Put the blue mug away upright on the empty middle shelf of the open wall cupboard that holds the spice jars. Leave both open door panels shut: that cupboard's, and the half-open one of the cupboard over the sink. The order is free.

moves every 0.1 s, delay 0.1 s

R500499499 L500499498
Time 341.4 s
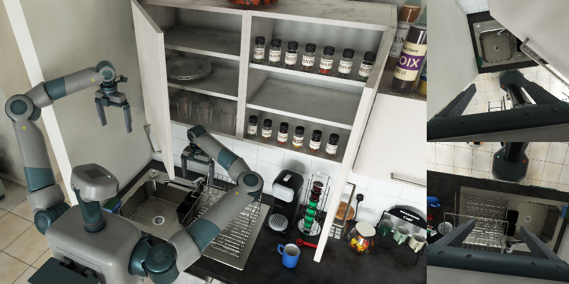C535 R483768549500600500409500541128e536719485 L393699559500600500591500459128e320655521

R502503496500501502500
R505508491500502506500
R511516484500505511500
R516523477500506516500
R520528472499508519500
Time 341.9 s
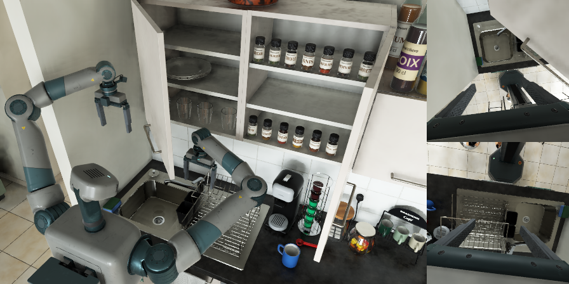C535 R486772545490599500411491545128e543725479 L393699559500600500591500459128e320655521

R521530470499509521500 L501499498
R522531470499509522500
R522531470499509522500
R523530470499509523500
R524529470499509523500
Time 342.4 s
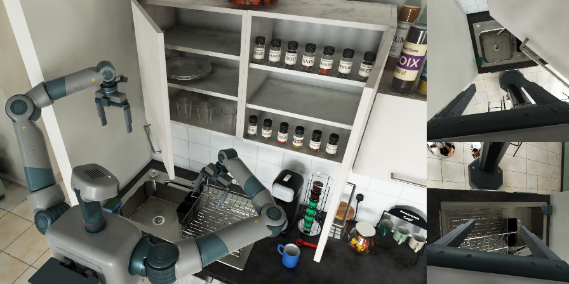C535 R496787532456590503427462557128e558742456 L394699558500600500591500459128e320655521

R525528471499510523500
R526527471499510522500
R526525473499511521500e511523445
R525523476499513520500
R523519479499516517500
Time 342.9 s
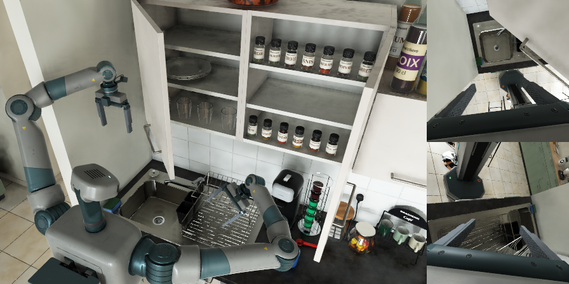C535 R507797521433573510450445567128e565754431 L394699558500600500591500459128e320655521

R522515483499518515496
R520512486499520513500
R519510488499521511493
R518508490499522510500
R517505492499522509496
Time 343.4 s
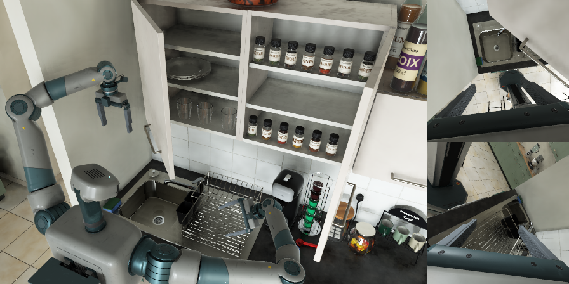C535 R516803516426560530482439577121e566757410 L394699558500600500591500459128e320655521

R517504493498522508500
R517503494498523507497
R518501495498523507500
R518499496498523507496
R518497497498523507500
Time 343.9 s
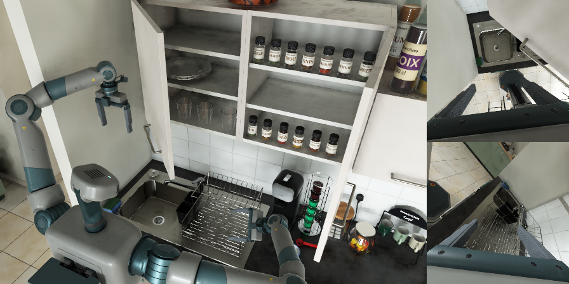C535 R524805513433553553516441579110e564753394 L394699558500600500591500459128e320655521

R519495498498523507497
R519494499498523507500
R519494498498523507496 L498500499500500500481
R520496497498523507500 L503499499501500498500
R520499496498523507497 L511498500503500494460e498508509
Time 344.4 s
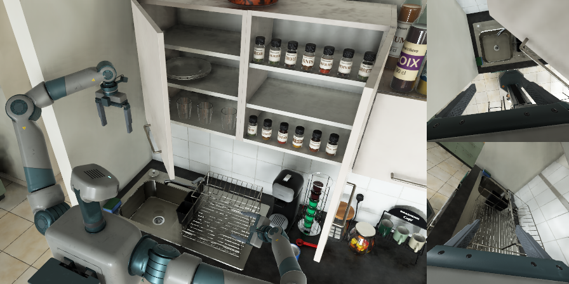C535 R533803513449548571548447570103e562747383 L394699558501600500591500459109e320655521

R520501495499523507500 L523497500505500489463e496510510
R520503494500523507496 L533496501507499484460e494511511
R521505493500523507500 L541495501509499481460e493509509
R521507492500523507500 L546494501510499479460e492508506
R518506493501520506500 L540494500509500481468e493505504
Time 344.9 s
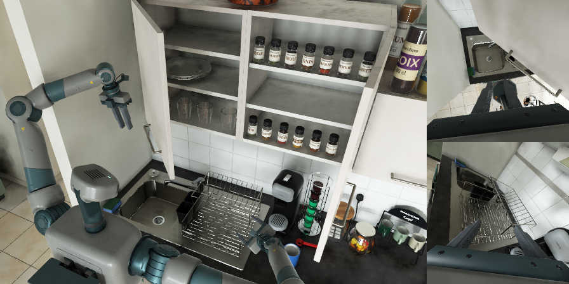C535 R543805510473544586576455547096e560742375 L411698559524596512590483459000e318659525

R512505494501515504500 L529495500506500485500
R508502496501510503500 L518496500504500490500
R505502497500507502500 L512498501503500492500
R505502497501506502500 L511498500503500493500
R505503496501506502500 L511498500503500493500
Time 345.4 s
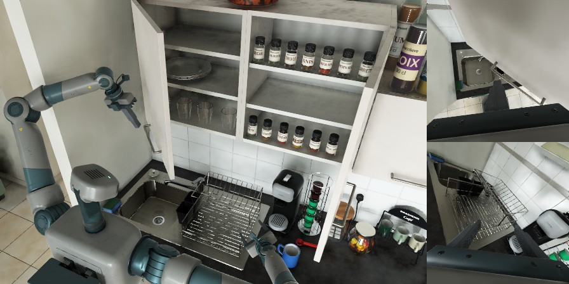C535 R547807509484543589584458535096e559741373 L419696559538591518586473458000e315660525

R505502496501506502500e498505495 L511497499503499494500e499502501
R505502495501506502500e498507495 L510497499503499495500e500500499
R506502496501506502500e498508495 L509497499503499495500e501499499
R506503496501507502500e498508495 L508498500502500496500e501499499
R505503496501507502500 L506498500502500496500e501500500
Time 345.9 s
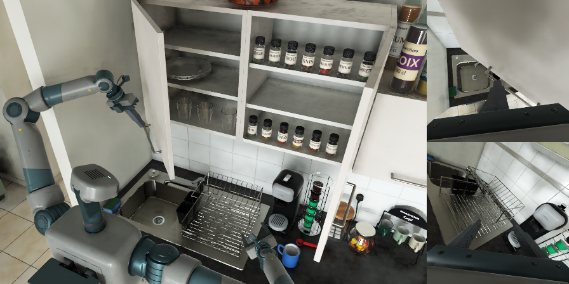C535 R549808508490541590587460528096e558743370 L424696559543588521585469458000e315660525

R504503497501506501500 L506498501502500497500
R503503497501505501500 L506498500502500497500
R503502497502505502500 L507497500502499497500
R504502497502506502500 L507498500502499497500
R506502496502507502500 L508497500502499497500
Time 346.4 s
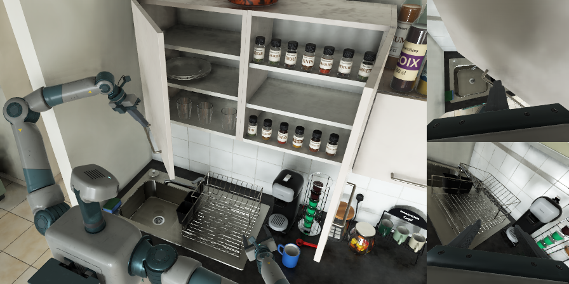C535 R551810507497539592590462520096e557745368 L427695560547585524584466457000e316660524

R511506493503512504500e502499501 L514497501503499496500
R516510490505517505500e502498504 L521497504504498495500
R519512488507520506500e504498508 L528498508505498496500
R521514487508521507500e505500511 L534498513505497497500
R522515486508521507500 L538499518505496499500
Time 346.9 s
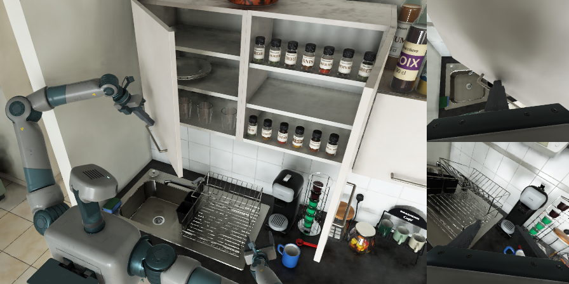C535 R558814503516533593595468495096e558745370 L436694562550581530583464458000e322657525

R523517485508522507500 L538499521504495500500
R522516484508522506500 L535499523504496501500
R521517484508522506500e508510524 L529499524504496501500e538495503
R520516484508522506500 L523499525504496500500e533497502
R520517483508523507500 L518499524504496500500
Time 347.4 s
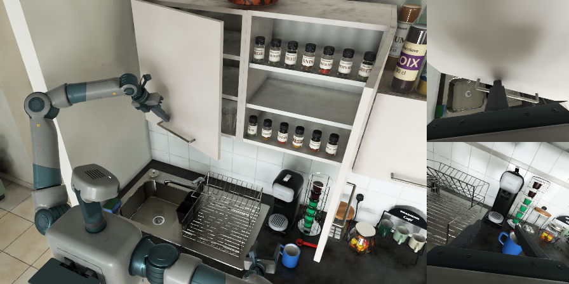C535 R569822496543525587590481460096e561747378 L452694573547580538587468461000e338654526

R521520481509524507500 L515498521504497500500
R521520482508523507500 L513499520503498500500
R522522482508522506500 L510499517502498500500
R521521482507521506500 L508499514502498500500
R517517484506517505500 L505499512502498500500
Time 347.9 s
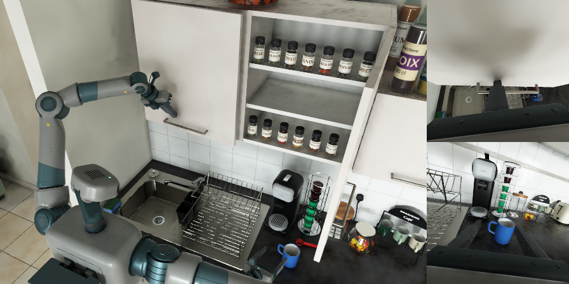C535 R577830489565521573575495434096e563755389 L458694581545579542588470463000e347655528

R512513487504514504500 L503499509
R506507491 L501499505
R502503495501504501500
R500500498
hold
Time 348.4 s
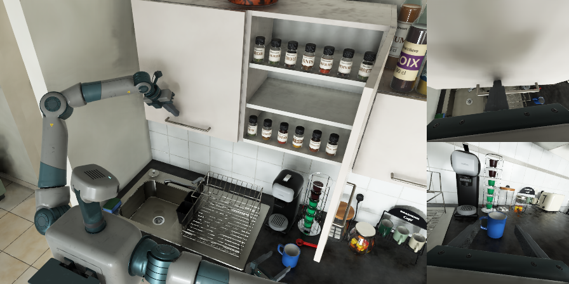C535 R581834486573521565567500426096e564758393 L459694583544579543588470464000e349656528

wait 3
R498498500
hold
R498498500
hold
hold
R503506504 L493499492
R509515509 L487499482501500500535e486493490
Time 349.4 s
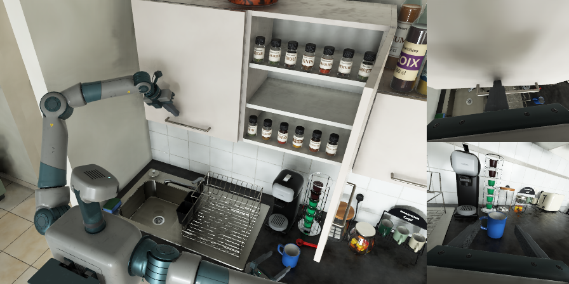C535 R581834486573521565567500426096e564758393 L459694583544579543588470464000e348655528

R516526516 L477499471e475490485
R522532520 L469498465500500500540e468490482
R526529524 L463498465500500500540e463495488
R527521525 L462499469499500500540e463504497
R525511523 L466500477499500500540e468507501
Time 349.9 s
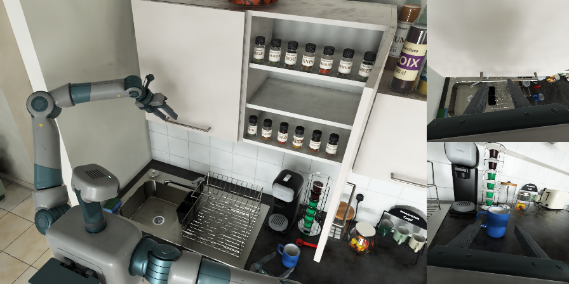C535 R590845494573520566567500426096e564765404 L449694571544578544588470464080e334652522

R521505520 L472500484499500500540e475506501
R516501516 L482500491500500500520e486503500
R514499513 L491499494
R512499510
R510499509 L498499498
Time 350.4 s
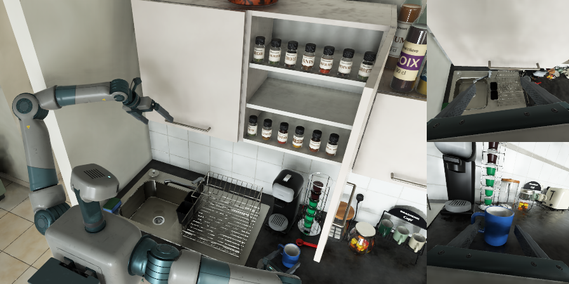C535 R598848502573521566567500426096e564766409 L440694566545578544588470464128e327654522

R506499506
hold
hold
R499498499500500500460
R499499499500500500460
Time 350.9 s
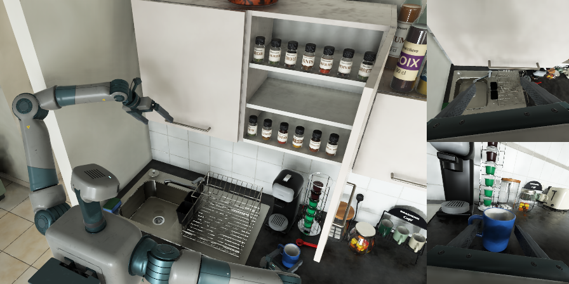C535 R600848504573521566567500426080e564766410 L440694566545578544588470464128e327654522

R499499499500500500460
R499499499500500500490
R499499499500500500490
R499499499500500500490
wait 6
L496498499
hold
hold
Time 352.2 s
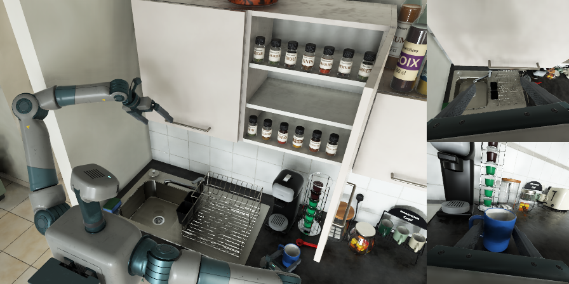C535 R600848504573521566567500426078e564766410 L440694566545578544588470464128e326654522

hold
hold
R499488500 L498499499
R498476500e503487494
R496457504e504479488
R492444508e504474484
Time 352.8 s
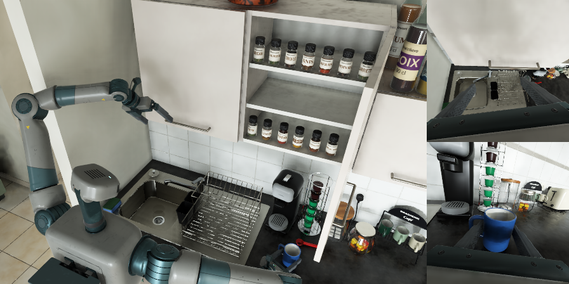C535 R601844504573522565567500426078e565762407 L440694566544578544588470464128e326654522

R487436513501500499500
R482434519
R478435524
R476436528
R474437529
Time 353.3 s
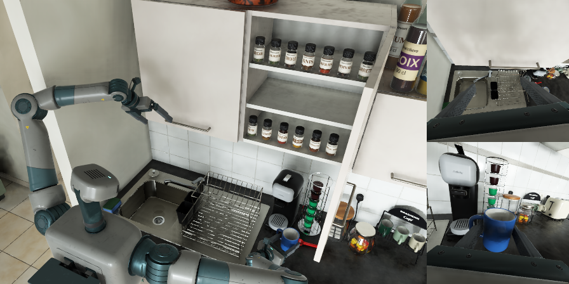C535 R594816512573521565567500425078e566752402 L440694566544578544588470464128e326654522

R474438529e502485516
R473438528500501500500e503483520
R473437528e503482522
R472436527e502483524
R473436525501500499500e501481526
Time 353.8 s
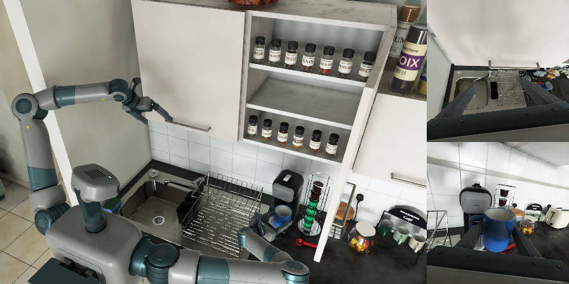C535 R584793523573522564566500425078e567745409 L440694566544578544588470464128e326654522

R473436524
R474435522
R473434520
R473434517500501500500
R472433514
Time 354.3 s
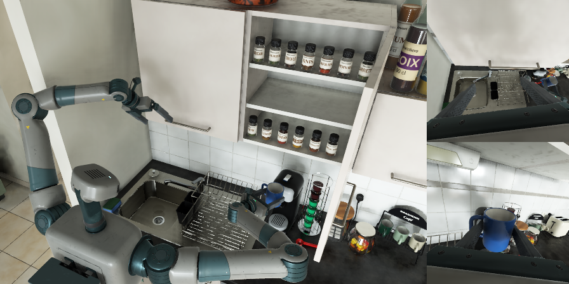C535 R572763534574521564566500425078e567736419 L440694566544578544588470464128e326654522

R472432509501502499500e495469528
R473432501501502499500
R475432493501502499500
R479431487500502500500
R484430484500502500500
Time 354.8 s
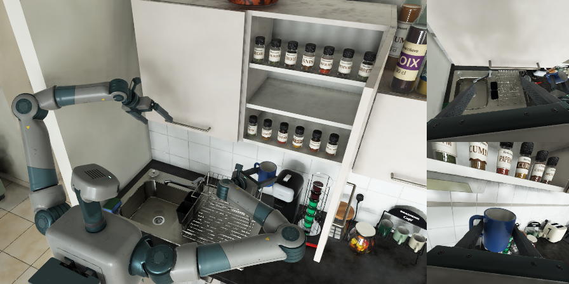C535 R563738535575521562564500423078e565723427 L440694566544578544588470464128e326654522

R489429485
R492428488501502499500e493467500
R495428490e492467500
R496427492e491467500
R497427492e490468500
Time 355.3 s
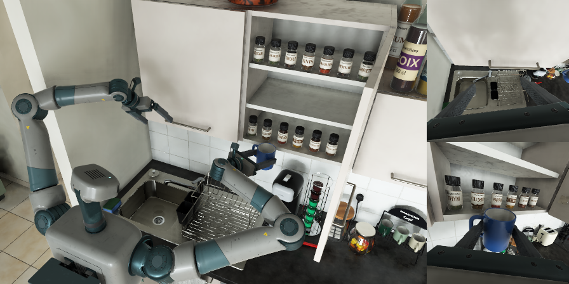C535 R560709530577521561562500421078e562709426 L440694566544578544588470464128e326654522

R498426493
R500427493
R501427494
R501427495
R502427496
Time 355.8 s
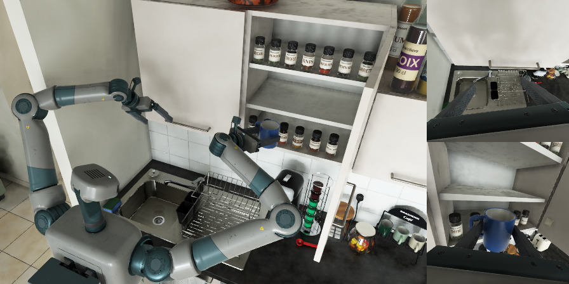C535 R560678528577521560562500421078e557696427 L440694566544578544588470464128e326654522

R504431498e484470507 L498499499
R506437500e484472508
R509452504
R511468506
R508483506
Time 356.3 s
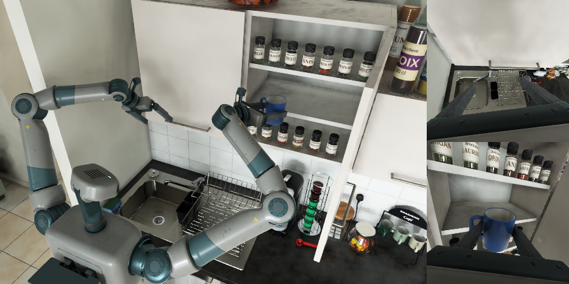C535 R564652529577521560562500421078e551686430 L440694566545578544588470464128e326654522

hold
hold
hold
R498498498
hold
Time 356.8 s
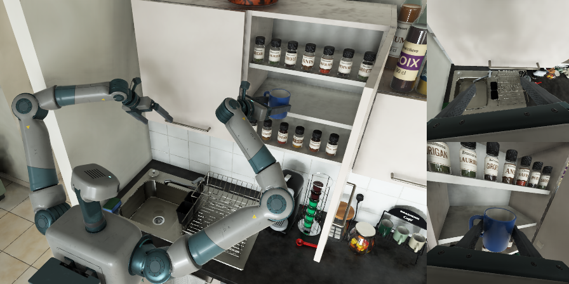C535 R566651530577521560562500421078e551686431 L440694566544578544588470464128e326654522

hold
hold
R497498498
hold
hold
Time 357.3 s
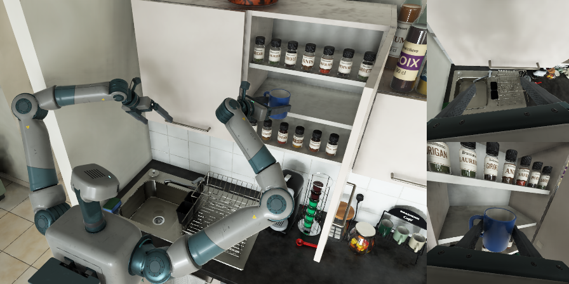C535 R566651530577521560562500421078e551686431 L440694566544578544588470464128e326654522

hold
hold
hold
R507499506
R517499514
R530499524
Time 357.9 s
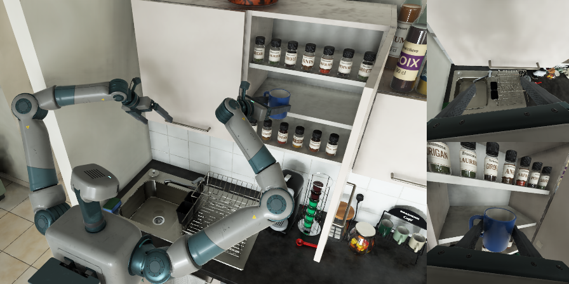C535 R568651531577521560562500421078e551686431 L440694566545578544588470464128e326654522

R539499531
R545500537
R548499539
R546499537e494503525
R542498533
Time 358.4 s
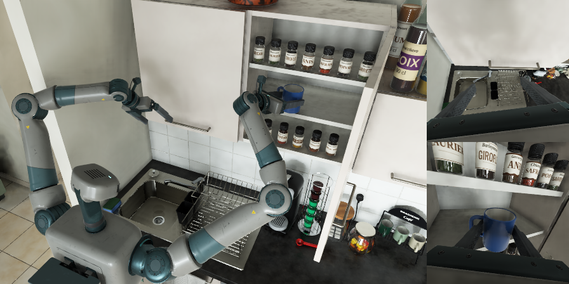C535 R586651545577522560562500421078e550688440 L440694566544578544588470464128e326654522

R535499527
R527499522
R518503515
R511507510
R505508505
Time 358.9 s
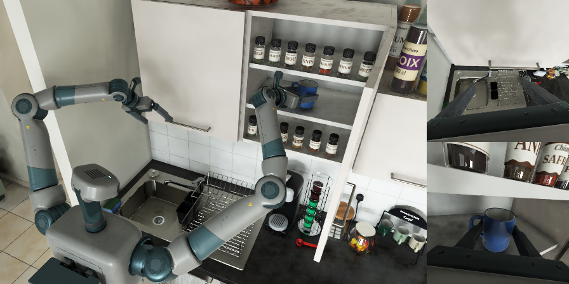C535 R599653556577521560562500421078e548690447 L440694566545578544588470464128e326654522

R501508501
hold
R497501499
hold
hold
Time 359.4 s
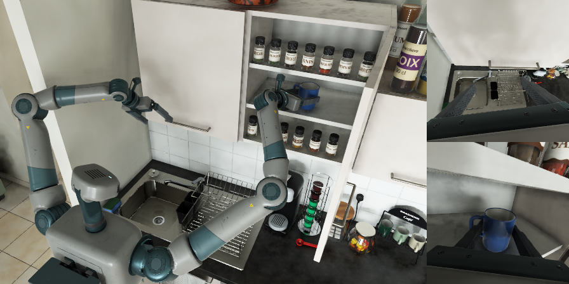C535 R601655557577520560562500421078e549691447 L440694566545578544588470464128e326654522

hold
R498500499500500500513
hold
R498499499
hold
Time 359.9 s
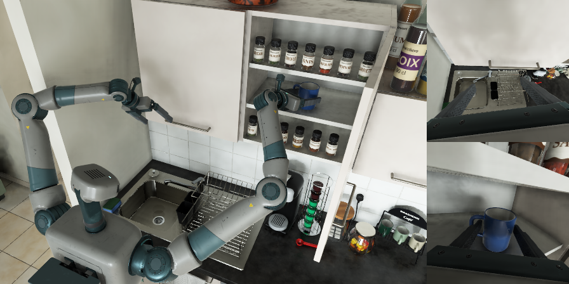C535 R601656557577521560562500421091e549691447 L440694566545578544588470464128e326654522

R496498498
R489498492
R479497484
R467496474
R458495466
R450495461e504494477
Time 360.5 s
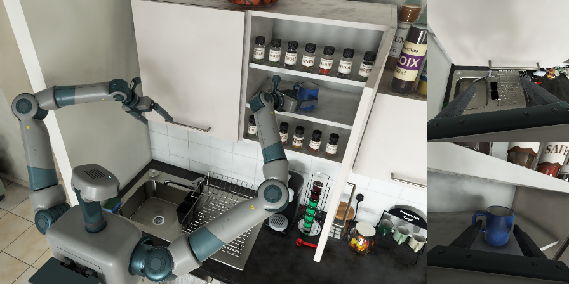C535 R592655550577520560562500421091e551691441 L440694566545578544588470464128e326654522

R446495457e503492476
R443497456e501491478
R443500456
R449514461
R458529468
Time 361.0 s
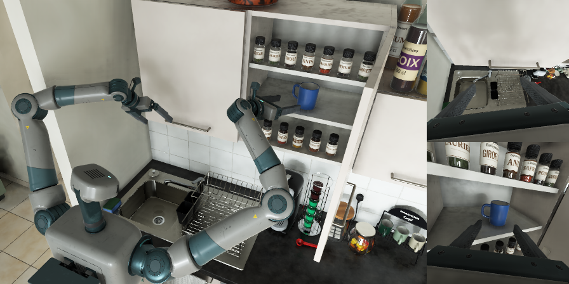C535 R571654534577520561562500421091e553689431 L440694566545578544588470464128e326654522

R471537478
R484537487
R492526494
hold
hold
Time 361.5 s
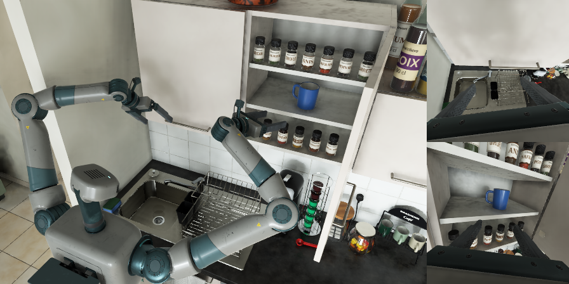C535 R562668527577520561562500421091e556694427 L440694566544578544588470464128e326654522

hold
hold
hold
hold
R495509501501500496487
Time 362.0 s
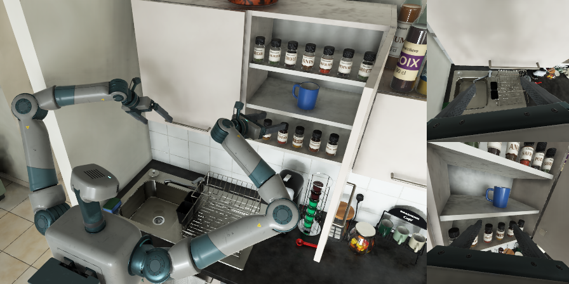C535 R562668527577521560562500421091e556694427 L440694566545578544588470464128e326654522

R491520503502500492462
R485535505503499486500
R482546507504499482467e510524502
R479553509505498478500
R477557510505498477474
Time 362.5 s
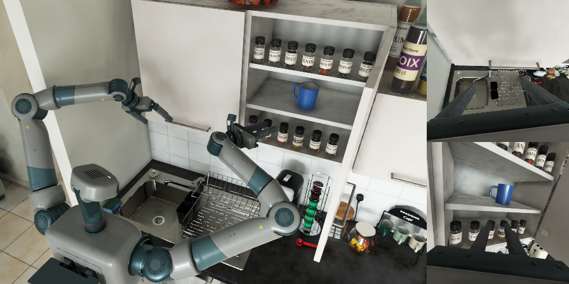C535 R557680529579505561562493422026e559702427 L440694566545578544588470464128e326654522

R475559510505498476500
R475559509505498476500
R475560509505498476500
R477560507506497476500e503539526
R480561505506497476500e503542523
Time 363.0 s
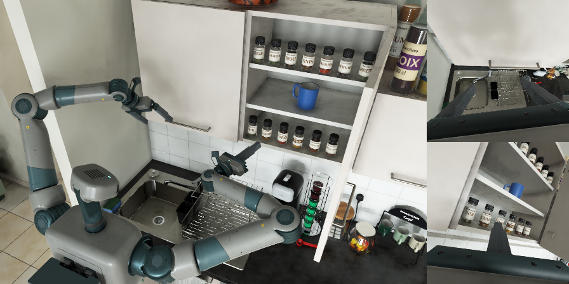C535 R548706533573473563558477422000e562717437 L440694566545578544588470464128e326654522

R485561501506497476500e504554515
R492562495506498477500e507568500 Le502501502
R500561488506498478500e508574482 Le502501501
R512557479505498480500e508569462
R522551471504498482500
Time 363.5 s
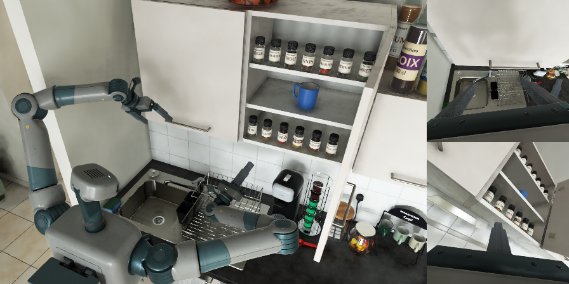C535 R545733533558446562551465422000e565744435 L440694566545578544588470464128e326654522

R533540463503497485500
R540531459503497488500
R546520457503497490500
R549513457503498491500e501495443
R552507456502498492500e498492446
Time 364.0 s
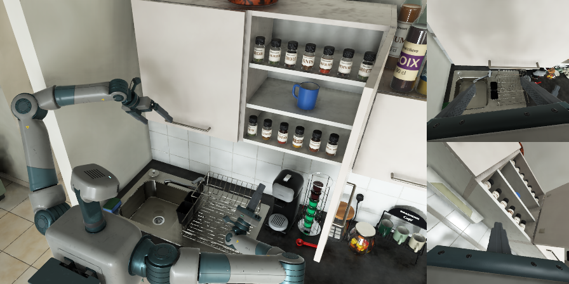C535 R563749515542432560546459421000e566751409 L440694566545578544588470464128e326654522

R553502456502498492500e496492451
R553498456502498493500e495491455
R553496456502498493500
R554493457503498493500
R554490458503498492500
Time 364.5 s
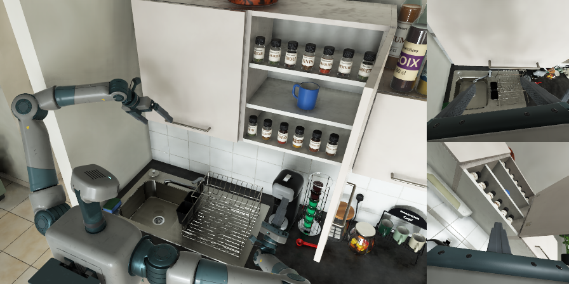C535 R584749499533427559544457422000e564747389 L440694566545578544588470464128e326654522

R554486459503498492500
R554482461502499492500
R554477463502499493500
R553472465502499493500
R551465469503498493500
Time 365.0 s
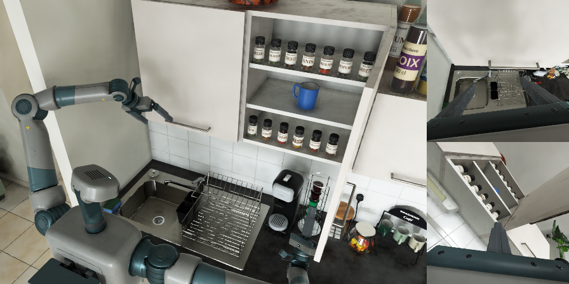C535 R608743482522421558542454421000e562746381 L440694566545578544588470464128e326654522

R549459472503498493500
R546452477503498493500
R540448481503499493500
R523447481502499493500
R504449480502499494500
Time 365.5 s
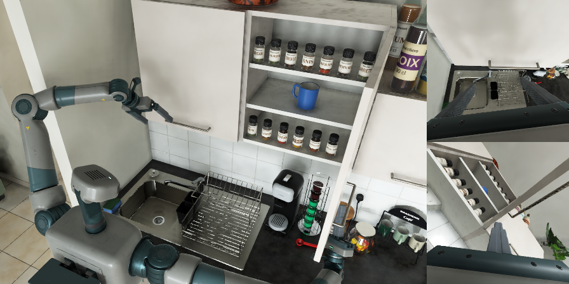C535 R628725472511418555539452421000e562744383 L440694566545578544588470464128e326654522

R488458479502500496500
R478468481
R474480488501501499500
R472487496
R471493507500501500500
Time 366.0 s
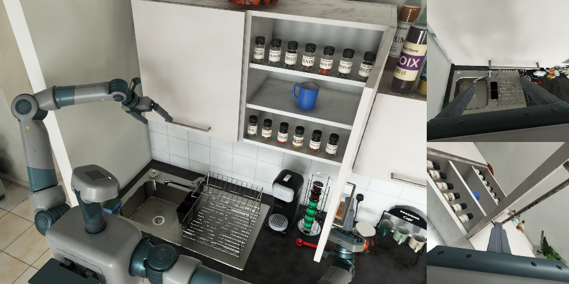C535 R623711465508416554537452420000e558743371 L440694566545578544588470464128e326654522

R468496515500502501500
R460496525501503502500
R455496533500504503500
R455496541500504503500
R458497548500504503500
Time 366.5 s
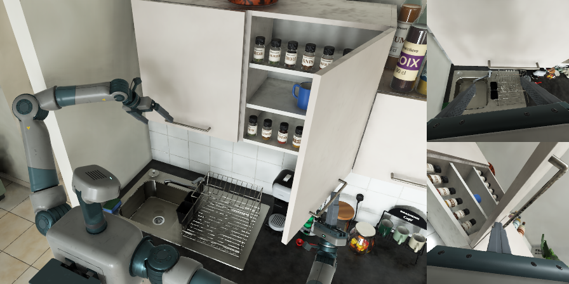C535 R608710475515416553534454418000e557742368 L440694566544578544588470464128e326655522

R466498551500504504500
R473500552500504504500
R481500550499504504500e515497540
R486500547499504504500e513495542 Le502497502
R491498544499504503500e513495542
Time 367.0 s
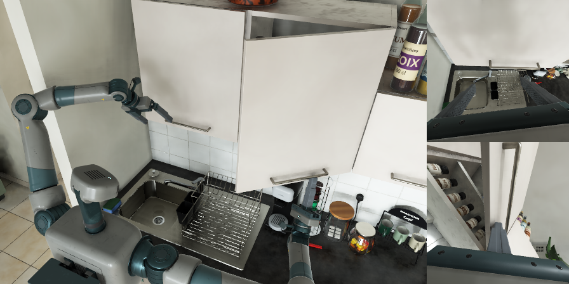C535 R598710495522417552532456416000e562742382 L440694566544578544588470464128e326654522

R493498541500503503500e510496541
R497498537500503503500e508497538
R499498533e507497535
R502499529499502502500
R503499524499502502500
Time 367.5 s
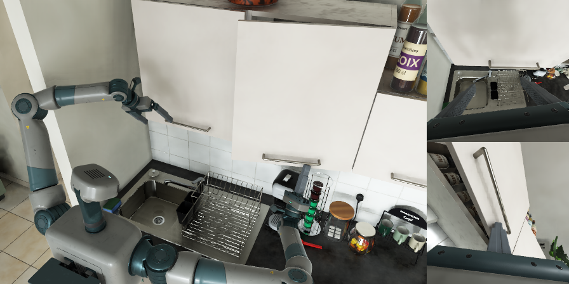C535 R597710512528418550530458415000e566740398 L440694566545578544588470464128e326654522

R503498519500502502500
R503498516500502502500
R502498513
R501499510
R500499506
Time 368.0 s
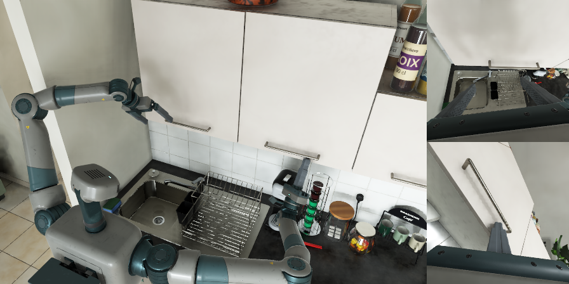C535 R599710520532419550529458414000e567740405 L440694566545578544588470464128e326654522

hold
hold
hold
R497504494
R495511485499500501537
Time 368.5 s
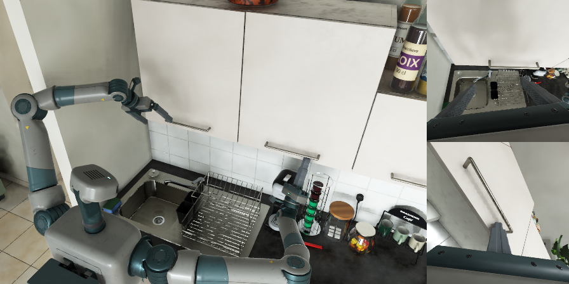C535 R599710520532419549528458414000e567740406 L440694565545578544588470464128e326654522

R492518472
R489522462500500500540
R487523457500500500540 L497498496500500500500
R487523459501500499540
R489520467501500499540
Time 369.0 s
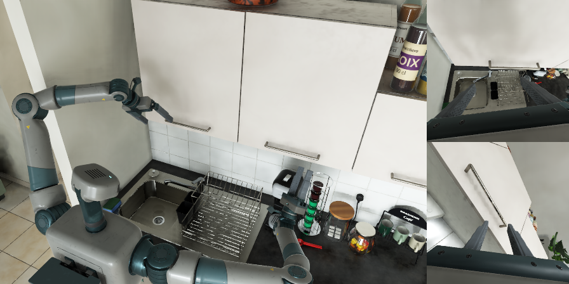C535 R595719506533420550529458414082e565743393 L440694565544578544588470464128e326654522

R492516476500500499540
R495510486500500500518
hold
R497500497
hold
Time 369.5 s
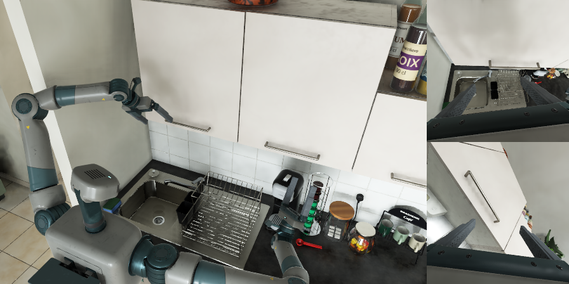C535 R594724500533420550529458414128e564744388 L440694566544578544588470464128e326654522

hold
hold
R498498499 L498499499
hold
hold
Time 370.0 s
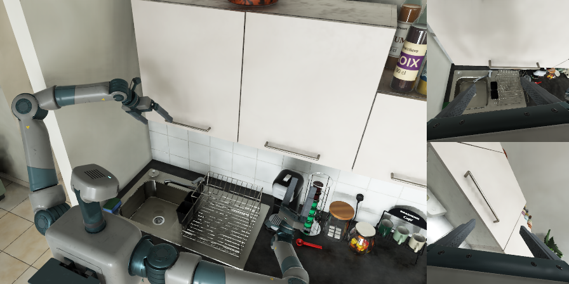C535 R594724499533420550529458414128e564744388 L440694566544578544588470464128e326654522

hold
hold
hold
L498499499
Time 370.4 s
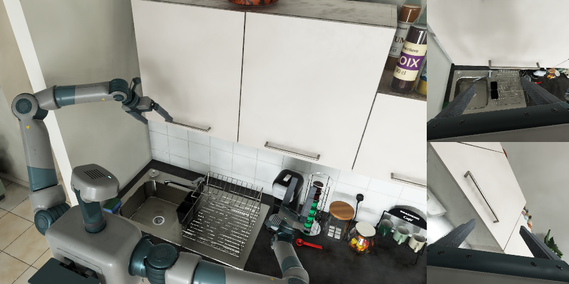C535 R594724499533420550529458414128e564744388 L440694566544578544588470464128e326654522

done
